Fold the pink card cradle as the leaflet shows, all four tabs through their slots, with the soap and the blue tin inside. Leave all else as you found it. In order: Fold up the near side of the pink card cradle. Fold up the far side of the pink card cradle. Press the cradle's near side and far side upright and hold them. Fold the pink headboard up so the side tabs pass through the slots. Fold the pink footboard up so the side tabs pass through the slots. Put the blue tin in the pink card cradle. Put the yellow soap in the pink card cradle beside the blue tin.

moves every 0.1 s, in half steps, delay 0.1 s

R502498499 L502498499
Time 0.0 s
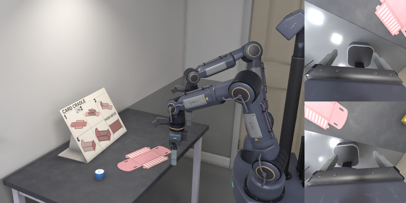C520 R548670650500600500520500598110e621584663 L525679573500600500520500598110e578586526

B505497500
B516491500
B529484500
B537479499
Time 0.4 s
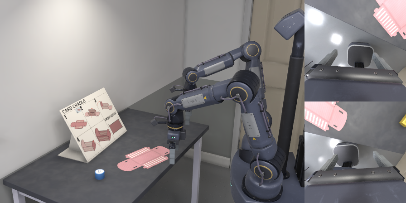C520 R545669653500600500520500598110e618584665 L521678575500600500520500598110e575586528

L498502504 B536480499
B528484499
B513493500
hold
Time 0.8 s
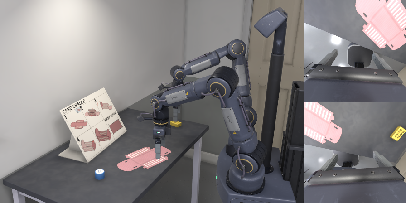C520 R532670665501600500521500598110e606584676 L508679587500600500520500598110e563586539

hold
hold
hold
hold
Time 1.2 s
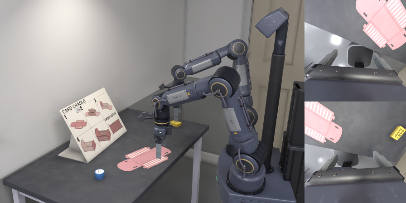C520 R533670664500600500520500598110e606584676 L509679586500600500520500598110e562586539

hold
hold
R501500494500498503460 L500500503503506500460
R497504490500496503460 L496504508504514502460
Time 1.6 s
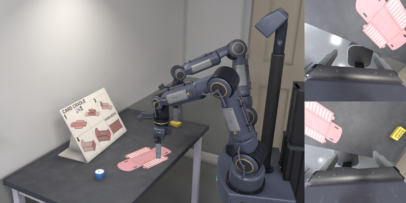C520 R533670664500600500520500598110e605584676 L509679586500600500521500598110e562586540

R495506484498494504460 L494508515507524502460
R493508478498490507460 L492510519510530503500
R491512472499488508460 L490508520512534503500
R487514467497486510460 L490508523515536503500
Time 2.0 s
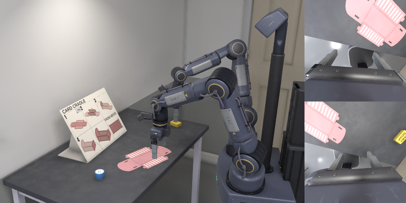C520 R531672660496600499515502599070e605584676 L507681590499600506538495592110e560587539

R486516463496484511460 L490510523514536505500
R486516463497484512460 L490512523512536503460
R488516461497484512460 L490510523512536503460
R485516461497482512468 L490510523514536505460
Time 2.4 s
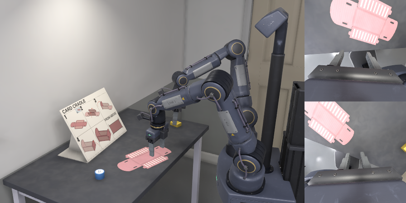C520 R528675653489599496503505600025e603584676 L505683595500599516562488578061e557589538

R485518461496482511500 L492510522514536505462
R485516461496484511500 L492510522512536503500
R488516461496484511500 L492510522512536503500
R487516460497482512500 L493510523512538503500
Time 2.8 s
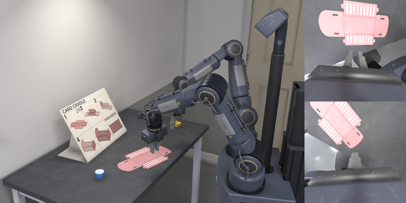C520 R525679644482598491490507599000e600585675 L502685600503597525580483557016e552592537

R488516461497484512500 L492510522512536503500
R488516461497484512500 L492508522512536503500
R486516463497484512500 L493510521512536503500
R487516460496484511500 L493510523514536505500
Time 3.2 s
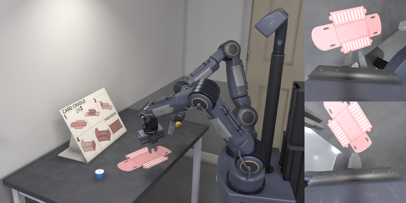C520 R521683636474596486477508597000e596585675 L500688605508594532593481531016e545596536

R488516461496484511500 L492510522514536505500
R487516460497482512500 L493508521512536503500
R485516461497482512500 L493510521512536503500
R488516461496484511500 L493510521512536503500
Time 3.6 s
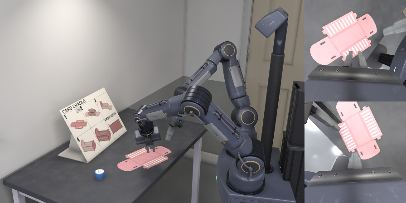C520 R518687628469593480464508593000e591586673 L498690609516591537598482504016e539602535

R488516461496484511500 L493510521512536503500
R488516461497484512500 L493508521514536505500
R488516461497484512500 L493508521514536505500
R488514461496484511500 L493510521512536503500
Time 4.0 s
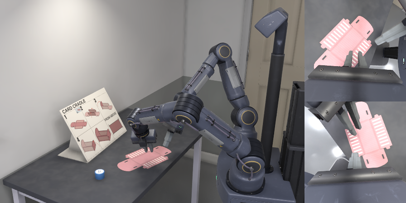C520 R515691619464590474453507588000e585588672 L496692614524588541596485476016e532609536

R488514461496482511500 L493510521512536503500
R488516461497482512500 L493510521512536503500
R489516463497484512500 L495508519512536503500
R490514465497486510500 L493510518512536503500
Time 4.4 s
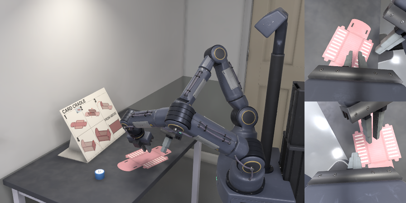C520 R512694611460586467442504581000e579590669 L494695618533585541586491450016e525618538

R491510469496488508500 L493510518512534503500
R493508475498490507500 L493510518512532503500
R495506484499492506500 L497506515510526503500
R497504487499494506500 L497504510507518502500
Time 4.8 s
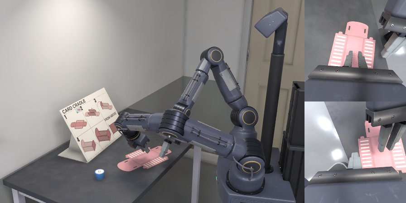C520 R510697605459583462435502576000e574592666 L493697622542582539571498429016e520626542

R499502493
L501498502501502502500
hold
hold
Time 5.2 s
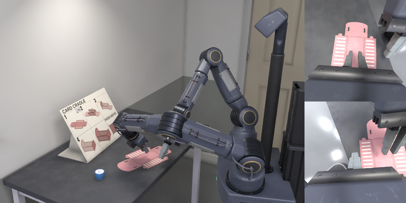C520 R510697604458582461433502574000e573592664 L492697622543582538567500425016e518629544

hold
hold
R503498500 L504498499
hold
hold
R503498500
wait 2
R501516502 L507516502
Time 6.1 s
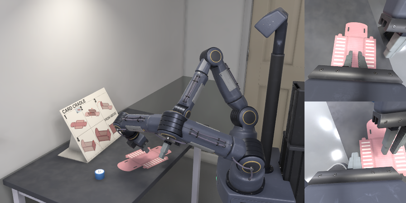C520 R510697604458582461433502574000e573592664 L493697622543582539567500425016e519628544

R500532503 L511534507
R501534502 L509538505
R501526502 L508532504498500501500
R501520502500500500500 L506524501
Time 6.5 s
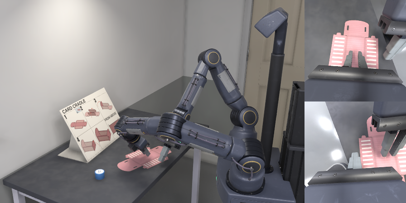C520 R510702604458582461433502574000e570593661 L494703624543582539567500425016e518630545

R500514500 L503518500
R500508500 L503516500
hold
hold
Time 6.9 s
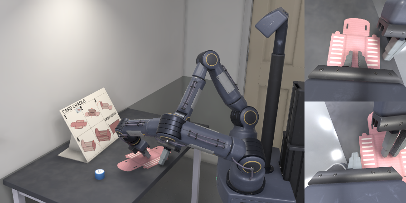C520 R510706604458582461433502574000e568594659 L494705624543582539567500425016e517631545

R496500505
R493500511
R491500512
R492500509
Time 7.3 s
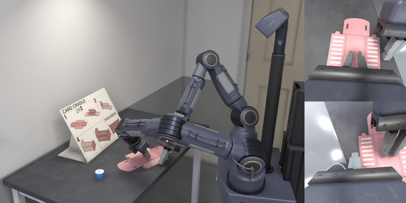C520 R509706605458582460433502574000e567595661 L494705624543582539567500425016e517632545

R495496506
R498490504500500500500
R496484505
R496480505
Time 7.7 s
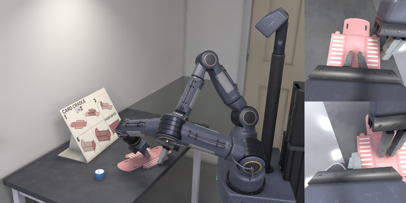C520 R509705606459582460433502574000e567596663 L494705624543582539567500425016e517632545

R493476508
R492474509
R490472513
R487472515
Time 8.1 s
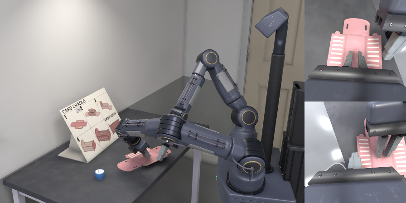C520 R508701607459582460433503574000e569595668 L494705624543582539567500425016e517632545

R483476521
R480478523
R475484527
R476490528
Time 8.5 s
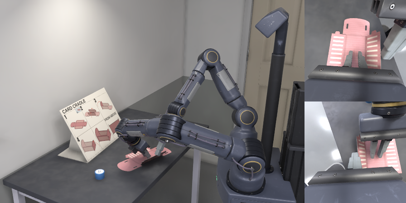C520 R505696610459582460433503574000e571596674 L494705624543582539567500425016e517632545

R476496528
R478500524
R483498518
R491494512
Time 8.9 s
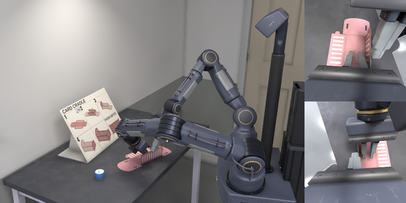C520 R500694615459582460433502574000e571599680 L494705624543582539567500425016e517632545

R491484512
R485478517
R463486541
R450508559
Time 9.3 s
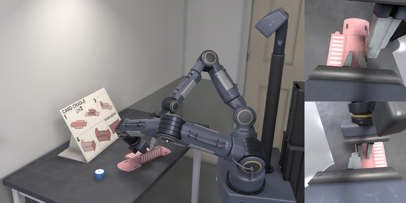C520 R497692618459582460433502574000e572600682 L494705624543582539567500426016e517632545

R440526569501500502500
R437534572502500503500
R443536567502500503500
R448536560502500503500
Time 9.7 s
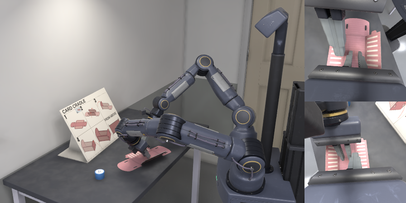C520 R485696631458582461433501574000e567609691 L494705624543582539567500426016e517632545

R465530543502500503500
R482524522
R492520509
R497518502
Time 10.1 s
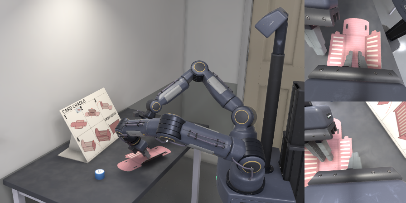C520 R477703641457582462433499574000e563617695 L494705624543582539567500426016e517631545

R500512500
hold
hold
R505500496502498499500
R508500491
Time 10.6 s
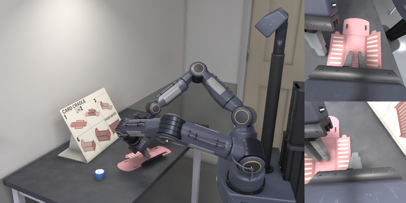C520 R476706641457582462433499574000e562619695 L494705624543582539567500426016e517631545

R510500487500498500500
R510500487
R507496492e501502504
R507490492
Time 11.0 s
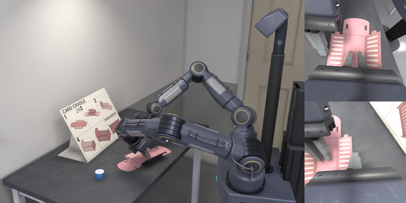C520 R477706640457582462432498573000e562618695 L494705624543582539567500426016e517631545

R507484492
R507482492
R507478489
R510476487
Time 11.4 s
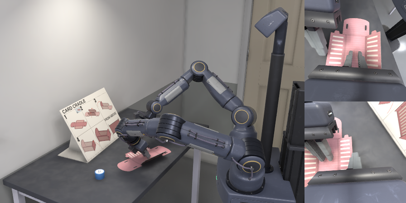C520 R478703640457582462432498573000e563617695 L494705624543582539567500426016e517631545

R513472485
R515472481
R520476477
R523480474
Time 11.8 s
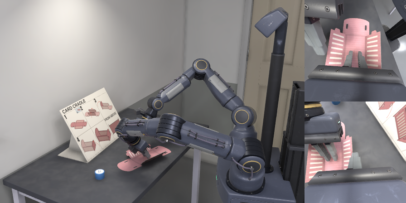C520 R479698638457582462432498573000e565613694 L494705624543582539567500426016e517631545

R525486473
R525492470
R526498472
R523500474
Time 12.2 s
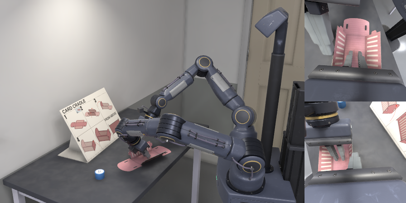C520 R484694634457582462432498573000e568609691 L494705624543582539567500426016e517631545

R518498481
R511496489
R507486492
R505480494500500500540
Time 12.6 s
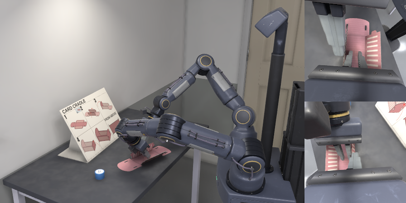C520 R487694630457582462432498573000e569607689 L494705624543582539567500426016e517631545

R502482496499500498540
R500492503496500495540
R504500499494500495540
R510506490494500495540
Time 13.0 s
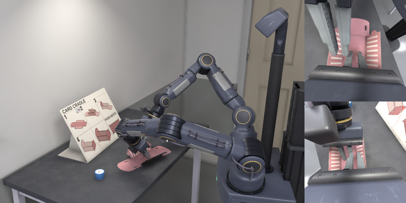C520 R487691629458582461432500573018e570606690 L494705624543582539567500426016e517631545

R510508490494500495540
R507508492495500496540
R505506496498500497540
R503502498499500498535
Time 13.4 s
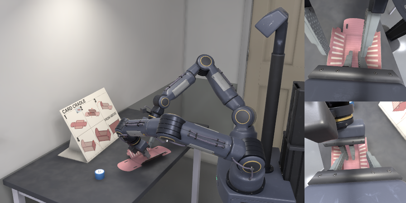C520 R489693628461582457432506573075e569608691 L494705624543582539567500426016e517631545

hold
hold
R503508498499500498500
R504518495
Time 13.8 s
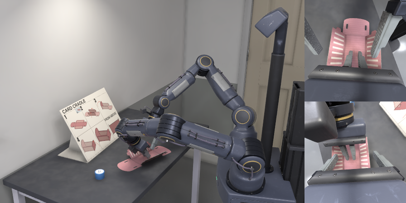C520 R489693627462582457432507573110e569608692 L494705624543582539567500426016e517631545

R507520492498500497500
R508512491
R513500487
R517490482
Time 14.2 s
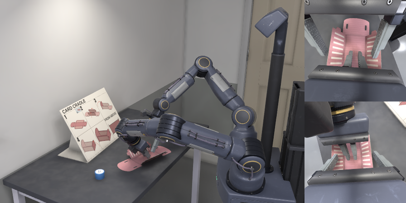C520 R490697626463582456432509573110e567610692 L494705624543582539567500426016e517631545

R520488480501500502500
R521494478502500503500
R521496478504500505500
R520500480506500505500
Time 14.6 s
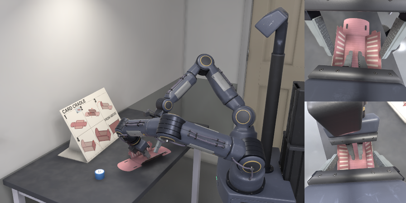C520 R494695622462582457432508573110e568606688 L494705624543582539567500426016e517631545

R513506485512500509500
R507510492515500513500
R500510500511500511500
R495508506505500506483
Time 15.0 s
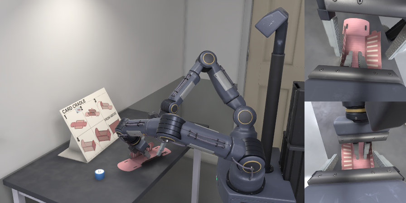C520 R496696619457582463432497574110e570600679 L494705624543582539567500426016e517631545

R490506513498500497500
R489504516491500492467
R488500514492500493500
R489502516498500497500
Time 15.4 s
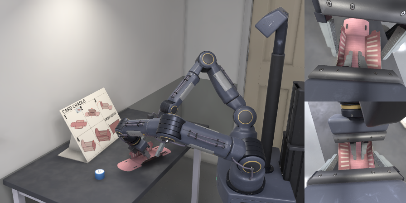C520 R495697621457582462432498573103e569601682 L494705624543582539567500426016e517631545

R493506508
R498512504
R500518503
R501524502
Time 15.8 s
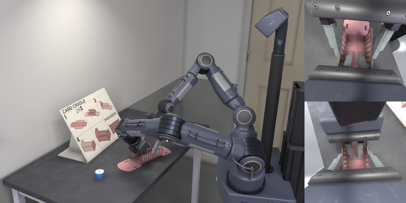C520 R493698623458582461432500574077e568604684 L494705624543582539567500426016e517631545

R502524499
R502524499
R502518499
R500512500
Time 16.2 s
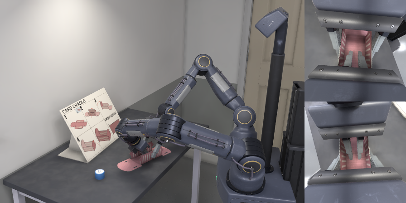C520 R493704623458582461432500574077e565606683 L494705624543582539567500426016e517631545

R500506500
hold
hold
R502500499500500500497 L500498497
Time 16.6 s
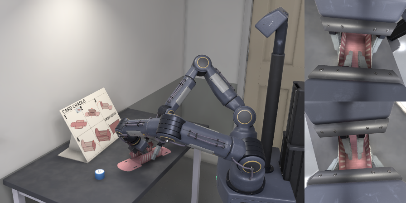C520 R493705623458582461432500574077e564606683 L494705624543582539567500426016e517631545

L494484492497500502500
L477478477490498510500
L461484462483498518500
L445492449478498524500
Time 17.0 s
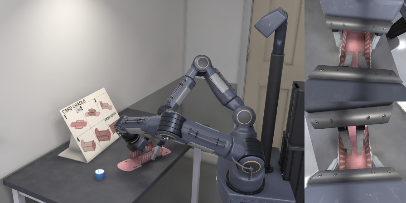C520 R493705623458582461432500574075e564606683 L491702621539585535567500426016e518629545

R500498500500500500497 L439500441475498530500
L436500441473498531500
R503498500500500500497 L443502446472500529540
L452506454472500529540
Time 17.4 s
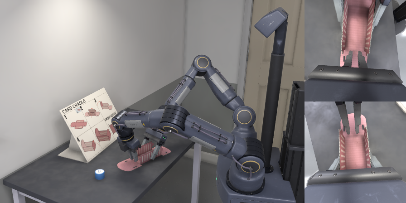C520 R493705623458582461432500574070e564606683 L478702609520596518568500427016e521623546

R502500499498500501497 L459508461475500530540
L470508470480500523540
L481504482487500515540
R502498499500500500497 L491502492493500508540
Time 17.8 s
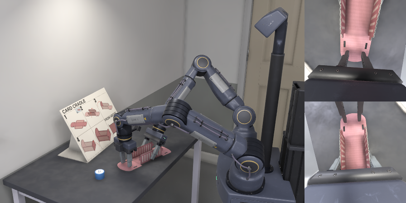C520 R493705623458582461432500574070e564606683 L469704601502600502568500427044e523619550

L499500496497500502540
L502500499500500500540
L503500500500500500536
hold
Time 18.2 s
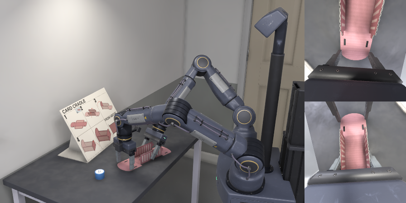C520 R493705623458582461432500574069e564606683 L469704600500600500568500427090e523619551

R503500500
hold
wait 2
L502504499
L502510499
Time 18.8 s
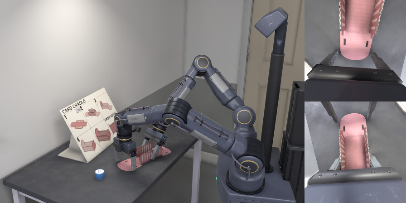C520 R493705623458582461432500574069e564606683 L469704600500600500568500427105e523619551

L502512499
L502510499
hold
hold
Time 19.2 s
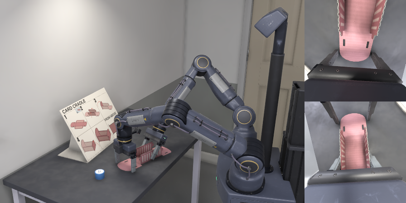C520 R493705623458582461432500574069e564606683 L469707600500600500568500427105e523620551

hold
hold
L502500499500500500497
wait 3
L502500499500500500497
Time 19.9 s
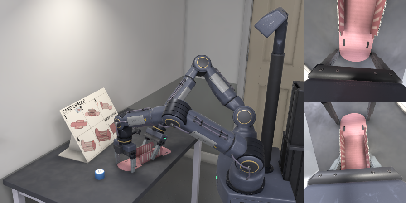C520 R493705623458582461432500574069e564606683 L469707600500600500568500427102e523620551

hold
L502500499500500500497
hold
L502500499500500500497
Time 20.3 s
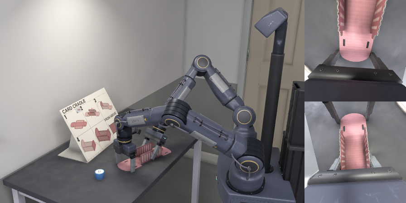C520 R493705623458582461432500574069e564606683 L469707600500600500568500427096e523620551

hold
L503500500500500500497
hold
hold
L503500500500500500496
L503500500500500500508
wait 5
L504494499
L504486499
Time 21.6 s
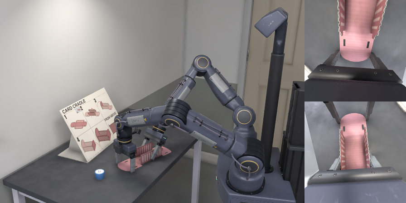C520 R493705623458582461432500573069e564607684 L469707600500600500568500427093e523620551

L507476502
L508472504500500500508
L511472507
L513470510
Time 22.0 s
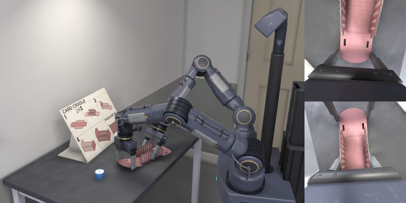C520 R493705623458582460432501573069e564607684 L469703601499600500568501427094e524617551

L515470513500500497500
L518472514
L521476517
L523478517
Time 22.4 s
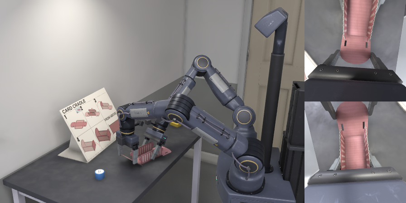C520 R493705623459582461432501573069e564607684 L472697603499600500568500427094e526615551

L525482519
L525488519
L525492519
L523496517
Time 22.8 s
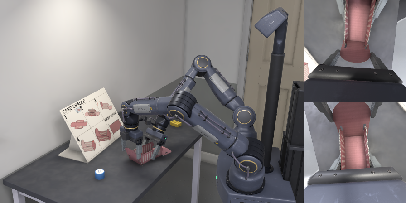C520 R493705623459582461432501573069e564607684 L476693607499600500568500427094e528612552

L519500515
L518502514
L517504512
L516504511
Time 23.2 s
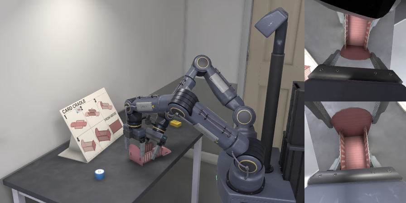C520 R493705623459582461432500573069e564607684 L480692611500600500568500427094e529611554

L511504507
L513504510
hold
hold
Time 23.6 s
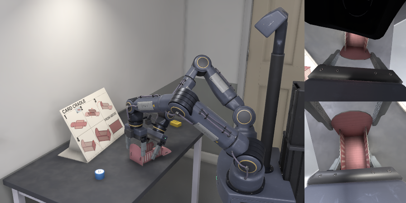C520 R493705623458582461432500573069e564606684 L481693611499600499569500427094e530610555

hold
R499498498500500500536 L505500504500502497511
R502498499 L503498500
hold
R506496501
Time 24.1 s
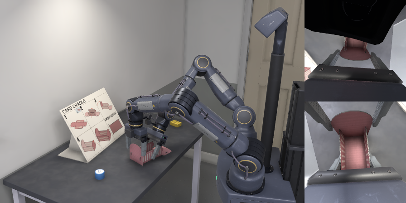C520 R493705623458582461432500573069e564606684 L481693612500600499568500427103e529610555

R511488507
R519482515503500498500 L503498500
R530486525511500489500 L512494509
R536494530518500481500 L522492518502500499497
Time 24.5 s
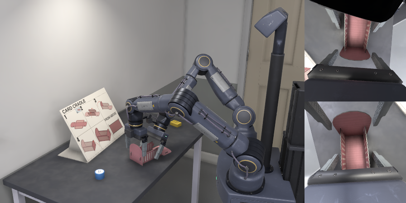C520 R495703625459583462432500573105e567605685 L481693612500600499568499427104e529610555

R543500535522500476500e512490496 L528494524509500493500
R547504542525500473500 L528498524518500484500
R549504543526500472500 L525498519520500477500
R550502545528500471500 L522500518522500476497
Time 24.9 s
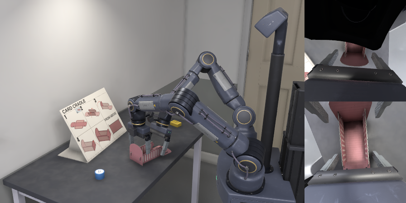C520 R504703633473593475432500573105e571602684 L486692616506600506568500427101e529611554

R549502543526500472500 L521500517522500476500
R545502538523500474500 L520500512520500480497
R536504530518498478500 L515498509515500483500
R524508522513498485500 L511498507511500489497
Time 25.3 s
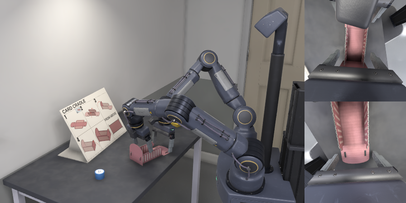C520 R513704642493600493432500573105e571600681 L490692620523595521568500427095e526615550

R514514512508500491500
R507516502 L503500500502500499497
R503512500
L502498499500500500497
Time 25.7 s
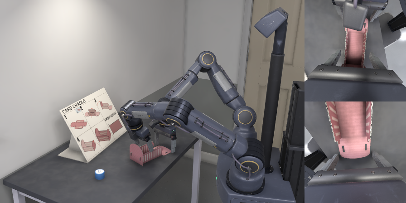C520 R517707645501600500431500573105e569601679 L491692621527593525568500427089e524617548

hold
L502498499500500500497
hold
L503498500500500500497
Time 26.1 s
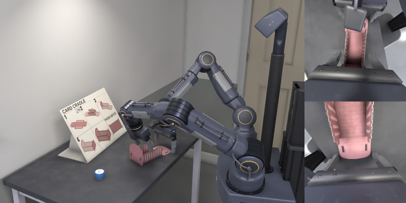C520 R517707645500600500432500573105e569601679 L491692621528593525568500427083e524617548

hold
L502500499500500500497
hold
L502500499500500500497
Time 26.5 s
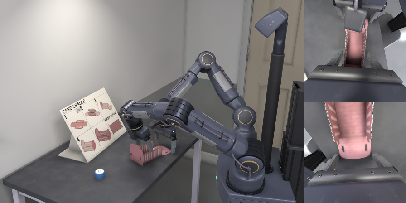C520 R517707645500600500432500573105e569601679 L491692621528593525568500427077e524617548

hold
R502500499500500500497 L503498500500500500497
hold
L502498499500500500497
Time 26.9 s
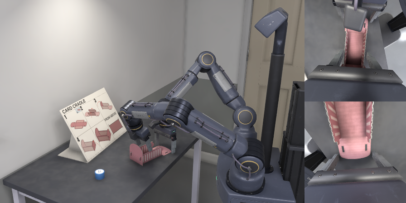C520 R517707645500600500432500573105e569601679 L491692621528593525568500427071e524617548

R502500499500500500497
L500498500500500500497
R503500500500500500497
L503498500500500500497
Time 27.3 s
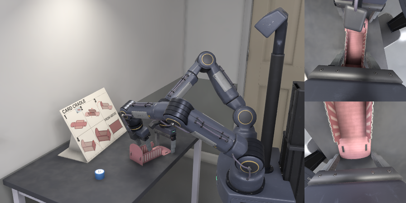C520 R517707645500600500432500573099e569601679 L491692621528593525568500427065e524617548

R503500500500500500497
L502498499501500502497
R502500499500500500497
L502500499500500500497
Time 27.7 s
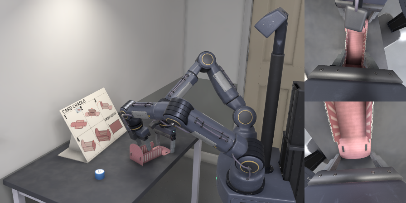C520 R517707645500600500432500573094e569601679 L491692621528593526568500427059e524617548

hold
R502500499500500500496
R502500499500500500508
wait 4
L503504500
L503512500
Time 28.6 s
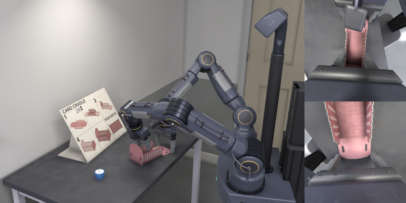C520 R517707645500600500432500573093e569601679 L491692621528593526568500427056e524617548

R502494499 L502514499
R502488499 L500510500
R498482497
R496478495500500500508
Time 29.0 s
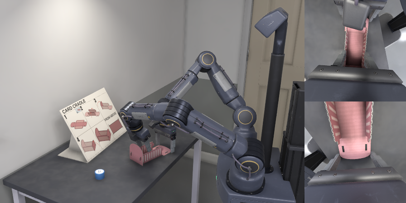C520 R517706645500600500432500573094e569600679 L491693621528593526568500427056e524618549

R494476492
R493474491
R489476489
R486476485
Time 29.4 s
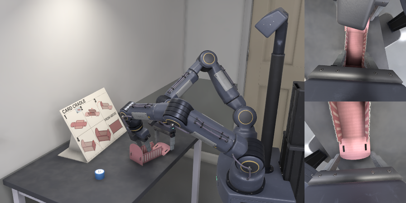C520 R516702644501600500432501573094e570599679 L491693621528593525568499427056e524618549

R485478484
R484482482
R482486481
R481492479
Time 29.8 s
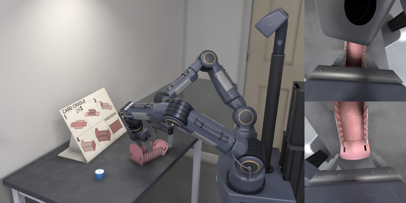C520 R513697642501600500432501573094e569599677 L491693621528593525568500427056e524618549

R482496481
R484500482
R485502484
R487504487
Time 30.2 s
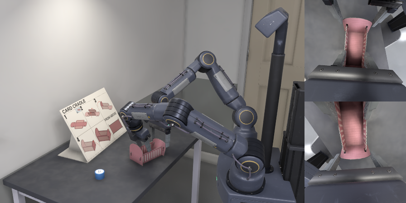C520 R509695638501600501432500573094e567600675 L491693621528593525568500427056e524618549

R490504487
R493506491
R494506492
R495506494
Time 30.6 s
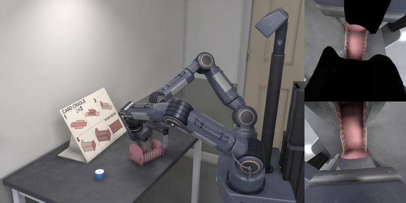C520 R507695636501600501432500573094e565601674 L491693621528593525568500427056e524618549

R496506495498500501500
hold
hold
R500502497498500501516 L502506499
R502498499 L501502502
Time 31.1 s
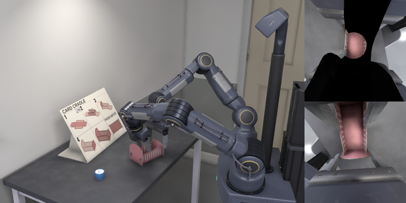C520 R507695636501600501432500573094e564601674 L491693621528593525568500427056e524618549

L501492502
L501484502
R503498500 L503484500
hold
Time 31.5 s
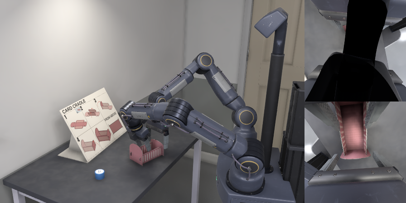C520 R506696636501600500432500573110e565601674 L491692621528593525568500427056e524618549

hold
L502500499
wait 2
R514492512 L502486499
R530484525501502502460 L502474499
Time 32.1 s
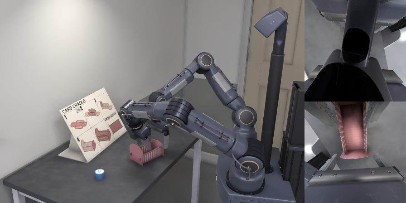C520 R507695636501600500432500573110e565601674 L491691621528593526568500427056e524617549

R544476547501506502460 L504462502
R549476563500514500460 L503456500498498501500
R541484569499526498500 L499446498500494500500
R527496568500534500460 L492444493500490500500
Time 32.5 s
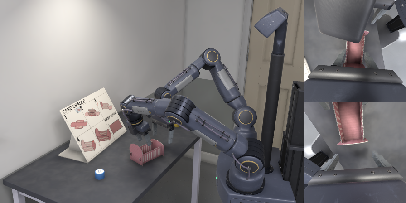C520 R514691645500600500435500576097e575596678 L491684621527593525568500427056e526614549

R520504565500536500473 L477460480500484500500
R521504567502538499500 L461478467502476499500
R519502564500538500500 L454492460502470499500
R519502564500538500500e525498519 L451496457503470500500
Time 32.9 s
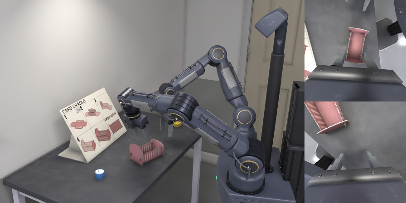C520 R519691659500600500457500591063e583593682 L487676618525593529577500436056e528612546

R521502567500538500500 L451500457503470500500
R521504567500538500500 L450502458500470500500
R519504564500538500500 L451506460500470500500
R519504567502538499500 L451510457501470502500
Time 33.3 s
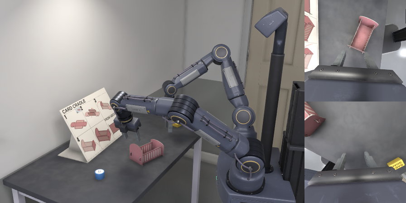C520 R523692673500600500484500599056e589592685 L476675609518592535589500454056e528612542

R519502567502538499500 L451514457503470500500
R520502565500538500500 L453516458502470499500
R521502567500538500500 L451522457502470499500
R521502567500538500500 L451526457501472502500
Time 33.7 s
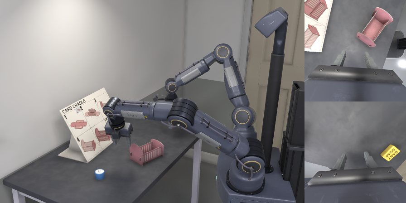C520 R527693688500600500513500599056e593592687 L465678600510592539597500475056e527615538

R520502565501538502500 L451528457501470502500
R519502564501538502500 L453532458502470499500
R520504568500538500500 L451534457502470499500
R519504567500538500500 L451534457501472502500
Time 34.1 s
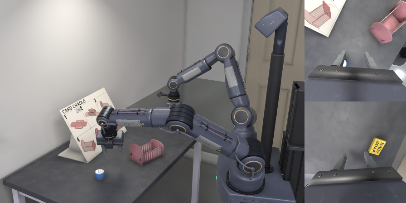C520 R531694702500600500540500591056e595592688 L454685590501591541600500497056e525619535

R518504562502536499500 L457532460501474502500
R518502559502534499500 L459530463500476500500
R516500546500526500500 L470522475500482500500
R512500531500518500500 L481514482501486502500
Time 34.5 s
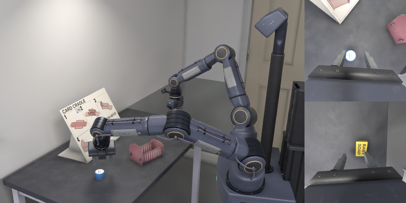C520 R534695716500600500563500577056e595593691 L444692582493591541599500517056e522624534

R508500517500510500500 L491506489
L499500496500498500500
hold
hold
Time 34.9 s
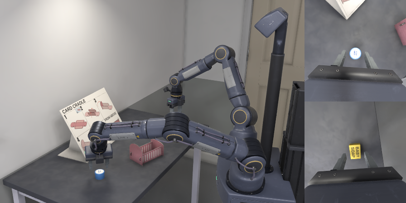C520 R536695720500600499570500571056e595594692 L442694580491591541597500523056e521626533

hold
hold
R500498497
hold
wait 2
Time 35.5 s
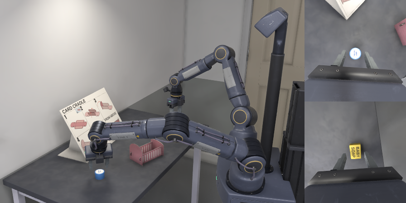C520 R536695720500600500570500572056e595594691 L442694580491591541597500523056e521626533

R503512498501500502495 L504512499500500500497
R506524495 L504526499
R506530498 L504532499e494518492
R504530499 L504532499
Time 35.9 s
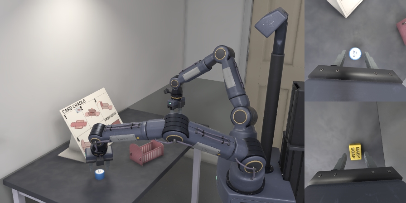C520 R536698720500600500570500572051e595594692 L442698580491591541597500523056e521627533

R502528499 L503530500
R502524499 L502526499
R502514499 L502514499
hold
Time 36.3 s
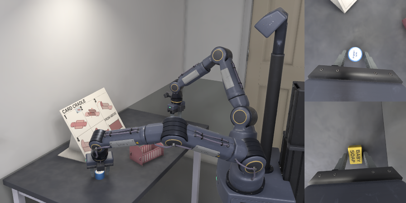C520 R536704719500600500570500572051e592596693 L442704580491591541597500523053e520630532

hold
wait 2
R502498499500502500497 L502500499500500500497
hold
hold
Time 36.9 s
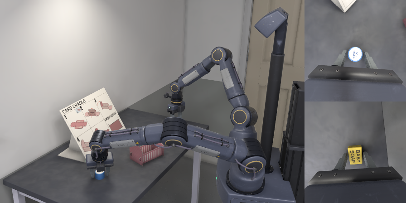C520 R536704719500600500570500571051e592596694 L442704580491591541597500523052e520630532

L502498499500500500497
hold
R503500500500500500497 L503498500500500500497
hold
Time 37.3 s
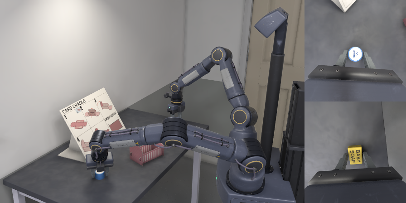C520 R536704719500600500570500571045e592596693 L442704580491591541597500523044e520630532

R502498499500500500497 L502498499501500502497
hold
R500498500501500502497 L502498499500500500497
hold
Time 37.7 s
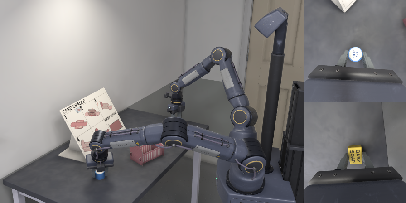C520 R536704719500600500570500571040e592596694 L442704580490591541597500523042e520630531

R503498500500500500497 L503498500500500500497
L502498499500500500497
R502500499500500500497
R502500499500500500497 L502498499500500500497
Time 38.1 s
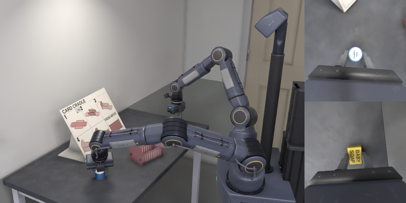C520 R536704720500600500570500571040e592596693 L442704580491591541597500523042e520630532

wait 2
R502496499 L503494500
R502490499500500500497 L503488500
R503476498 L506472498
R504464492 L511456501500498500500
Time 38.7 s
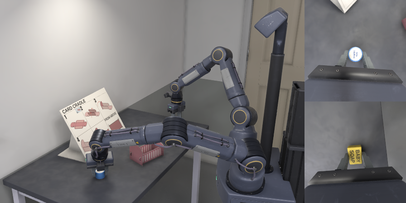C520 R536703720500600500570500571040e592596693 L442703580491591541597499523042e520629532

R502456470 L529444515501488502500
R501454446 L547440532500478500500
R498460423 L563442545500470500500
R494472411500502500500 L567448554500466500500
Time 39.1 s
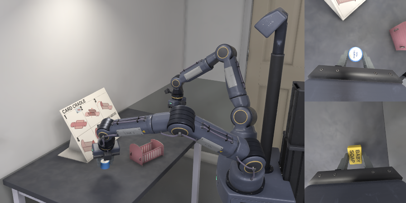C520 R537694712500600500570500571040e597592689 L449691584486591540594500533042e526619531

R492478405 L571450556500466500500
R493478406500502500500 L570452554500466500500
R492476405500502500500 L573452558500466500500
R493478406 L573458558500470500500
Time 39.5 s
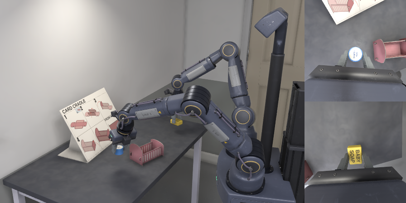C520 R535690692500600501571500570040e600588683 L464681597476591535583500556042e538602536

R492478405498502501500 L575470561500478500500
R492478405 L577482564500486500500
R493478409500502500500 L576490565
R495482418499502498500 L568494561
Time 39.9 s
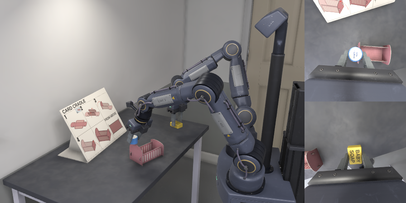C520 R533685672499600501572500569040e601586679 L480676610471591531574501568042e549592543

R497486437 L554498547
R497490457 L539500533
R498494478 L521498517502500499500
R501496492 L509498505
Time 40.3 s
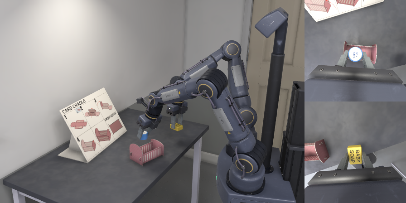C520 R532683660500600500573500568040e599586677 L490676620471591531573500568042e554590548

hold
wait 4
R501498502
hold
hold
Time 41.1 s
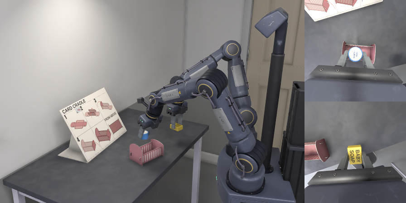C520 R532683659500600500573500569040e599586677 L490675620472591531573500568042e554590548

hold
L502516499
L502534499
L502552499
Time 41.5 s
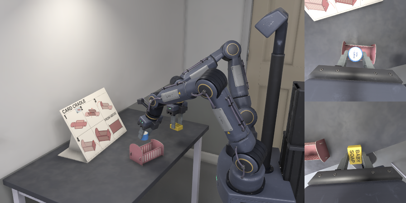C520 R532682660500600500573500568040e599586677 L490678620472591531574500568042e553590548

L499560498498498501500
L498560497
L500552497
L498550494
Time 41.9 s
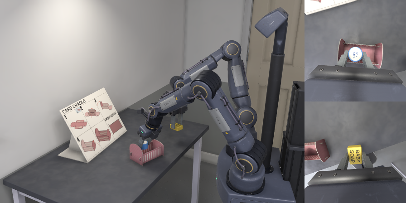C520 R532683660500600500573500568040e599586677 L490691620471591530573500568042e549592552

L496542495
L498540494
L499536496
L502526499
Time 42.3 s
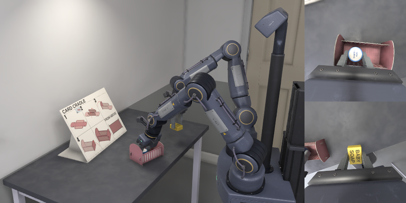C520 R532683660500600500573500568040e599586677 L489700619471591530573500568042e545596555

L503516500
L502506499
L502502499
hold
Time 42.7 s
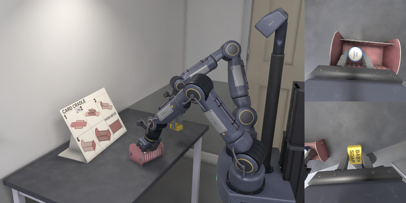C520 R532683660500600500573500568040e599586677 L489703619471591530573500568042e543597557

hold
L502498499500500500506
hold
R502500499501502502500
hold
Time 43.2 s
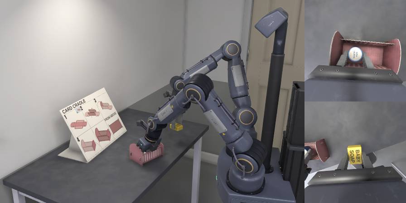C520 R532683660500600500573500568040e599586677 L489704619471591530573500568048e543597557

R502498499500500500500
hold
hold
hold
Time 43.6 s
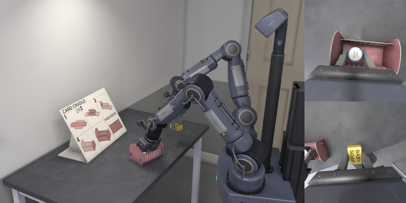C520 R532683660500600500573500568040e599586677 L489704619471591530573500568048e543597557

L502482499
R500498497 L502464499
R491498489 L503448500
R479498476e471508502 L504434502
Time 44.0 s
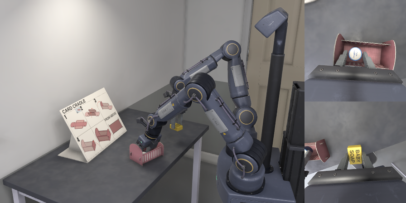C520 R532683659500600500573500568040e598586677 L489699619471591530573500568048e545596556

R461498459 L503416500
R446500446 L499406496
R434500437 L482418473
R431500434 L464440447
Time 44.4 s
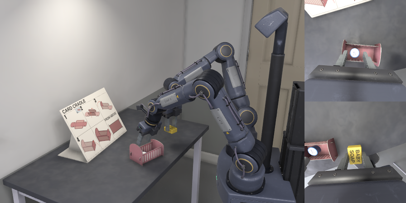C520 R522683650500600500573500568040e589588676 L489681619471591531573500568048e551591550

R430498433 L450466425
R431498434 L446482418
R435498436 L443490417
R439500441 L447492422
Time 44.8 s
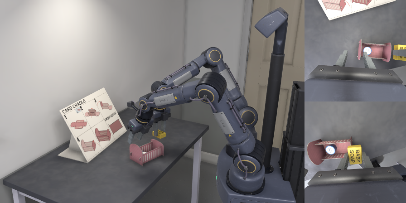C520 R507683636500600500573500568040e574593669 L478674603471591530573500568048e552591541

R454498454 L461494439
R470498470 L474494460
R486498485 L487496480
hold
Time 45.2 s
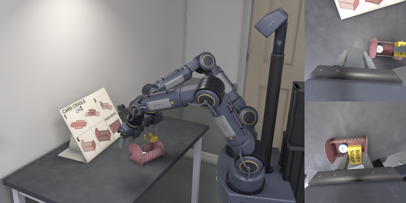C520 R498683627500600500573500568040e564598662 L470673591471591531573500568048e550593535

L501498502
hold
R501500502
R501516502
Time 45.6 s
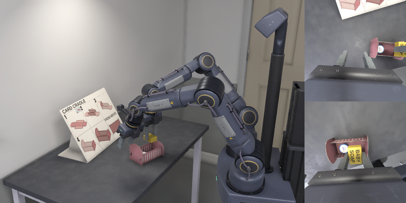C520 R498683627500600500573500568040e564598662 L469673591471591530573500568048e550593535

R501534502
R504546505
R505550506
R506548505e483516508
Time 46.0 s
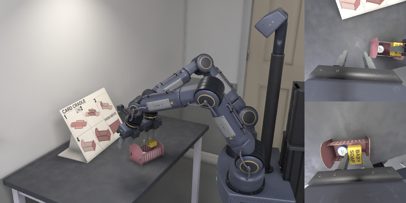C520 R498691628500600500573500568040e562600662 L469673591471591530573500568048e550593535

R506544505
R505540504
R504538505
R502528503
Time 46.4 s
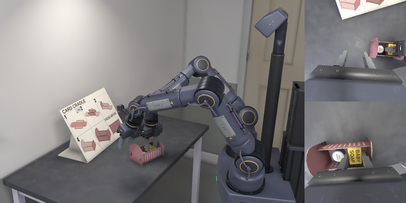C520 R499700629500600500573500568040e559602662 L469673591471591530573500568048e550593535

R503518500
R502508499
R502502499
hold
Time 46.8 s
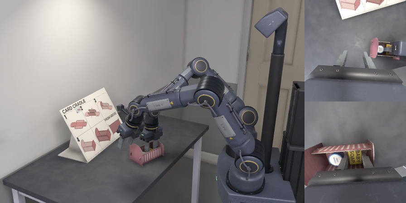C520 R499704629500600500573500568040e557604662 L469673591471591530573500568048e550593535

hold
R502500499500500500505
hold
hold
hold
R501498502
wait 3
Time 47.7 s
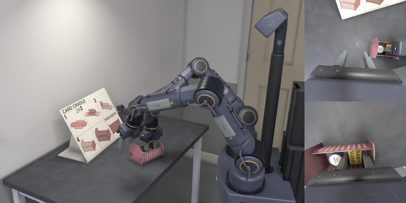C520 R499704629500600500573500568045e557604662 L469673591471591530573500568048e550593535

R503480500
R503460500
R500440497
R502428499
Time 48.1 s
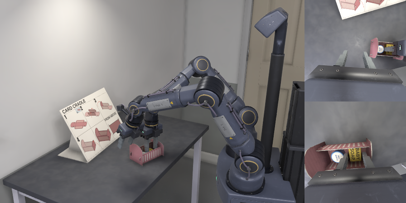C520 R499699629500600500573500568045e559603662 L469673591471591530573500568048e550593535

R520420510
R543424523
R568450539
R586476549 L503498500
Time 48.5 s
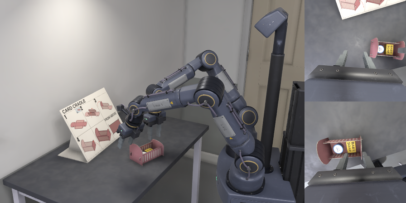C520 R504683632499600500573500568045e568596665 L469673591471591530573500568048e550593535

R596488555
R592490553
R572492540
R552496528
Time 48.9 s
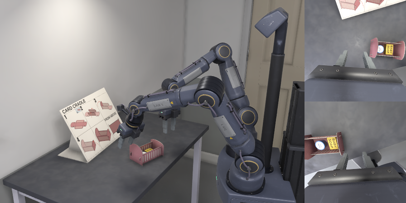C520 R523680643499600500573500568045e586588672 L470673591471591530573500568048e550593535

R527498515
hold
hold
hold
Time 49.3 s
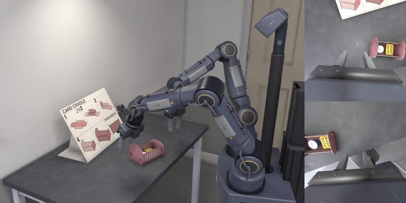C520 R528680646500600500573500568045e592586674 L469673591471591530573500568048e550593535

hold
hold
hold
hold
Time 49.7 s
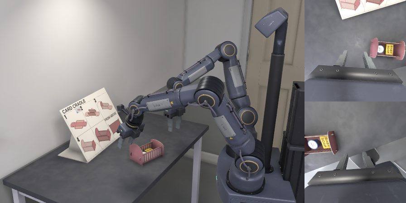C520 R528680646500600500573500568045e592586674 L469673591471591530573500568048e550593535

hold
hold
hold
hold
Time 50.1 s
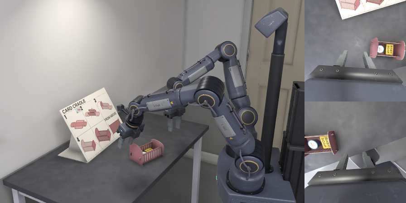C520 R528680646500600500573500568045e592586674 L469673591471591530573500568048e550593535

done
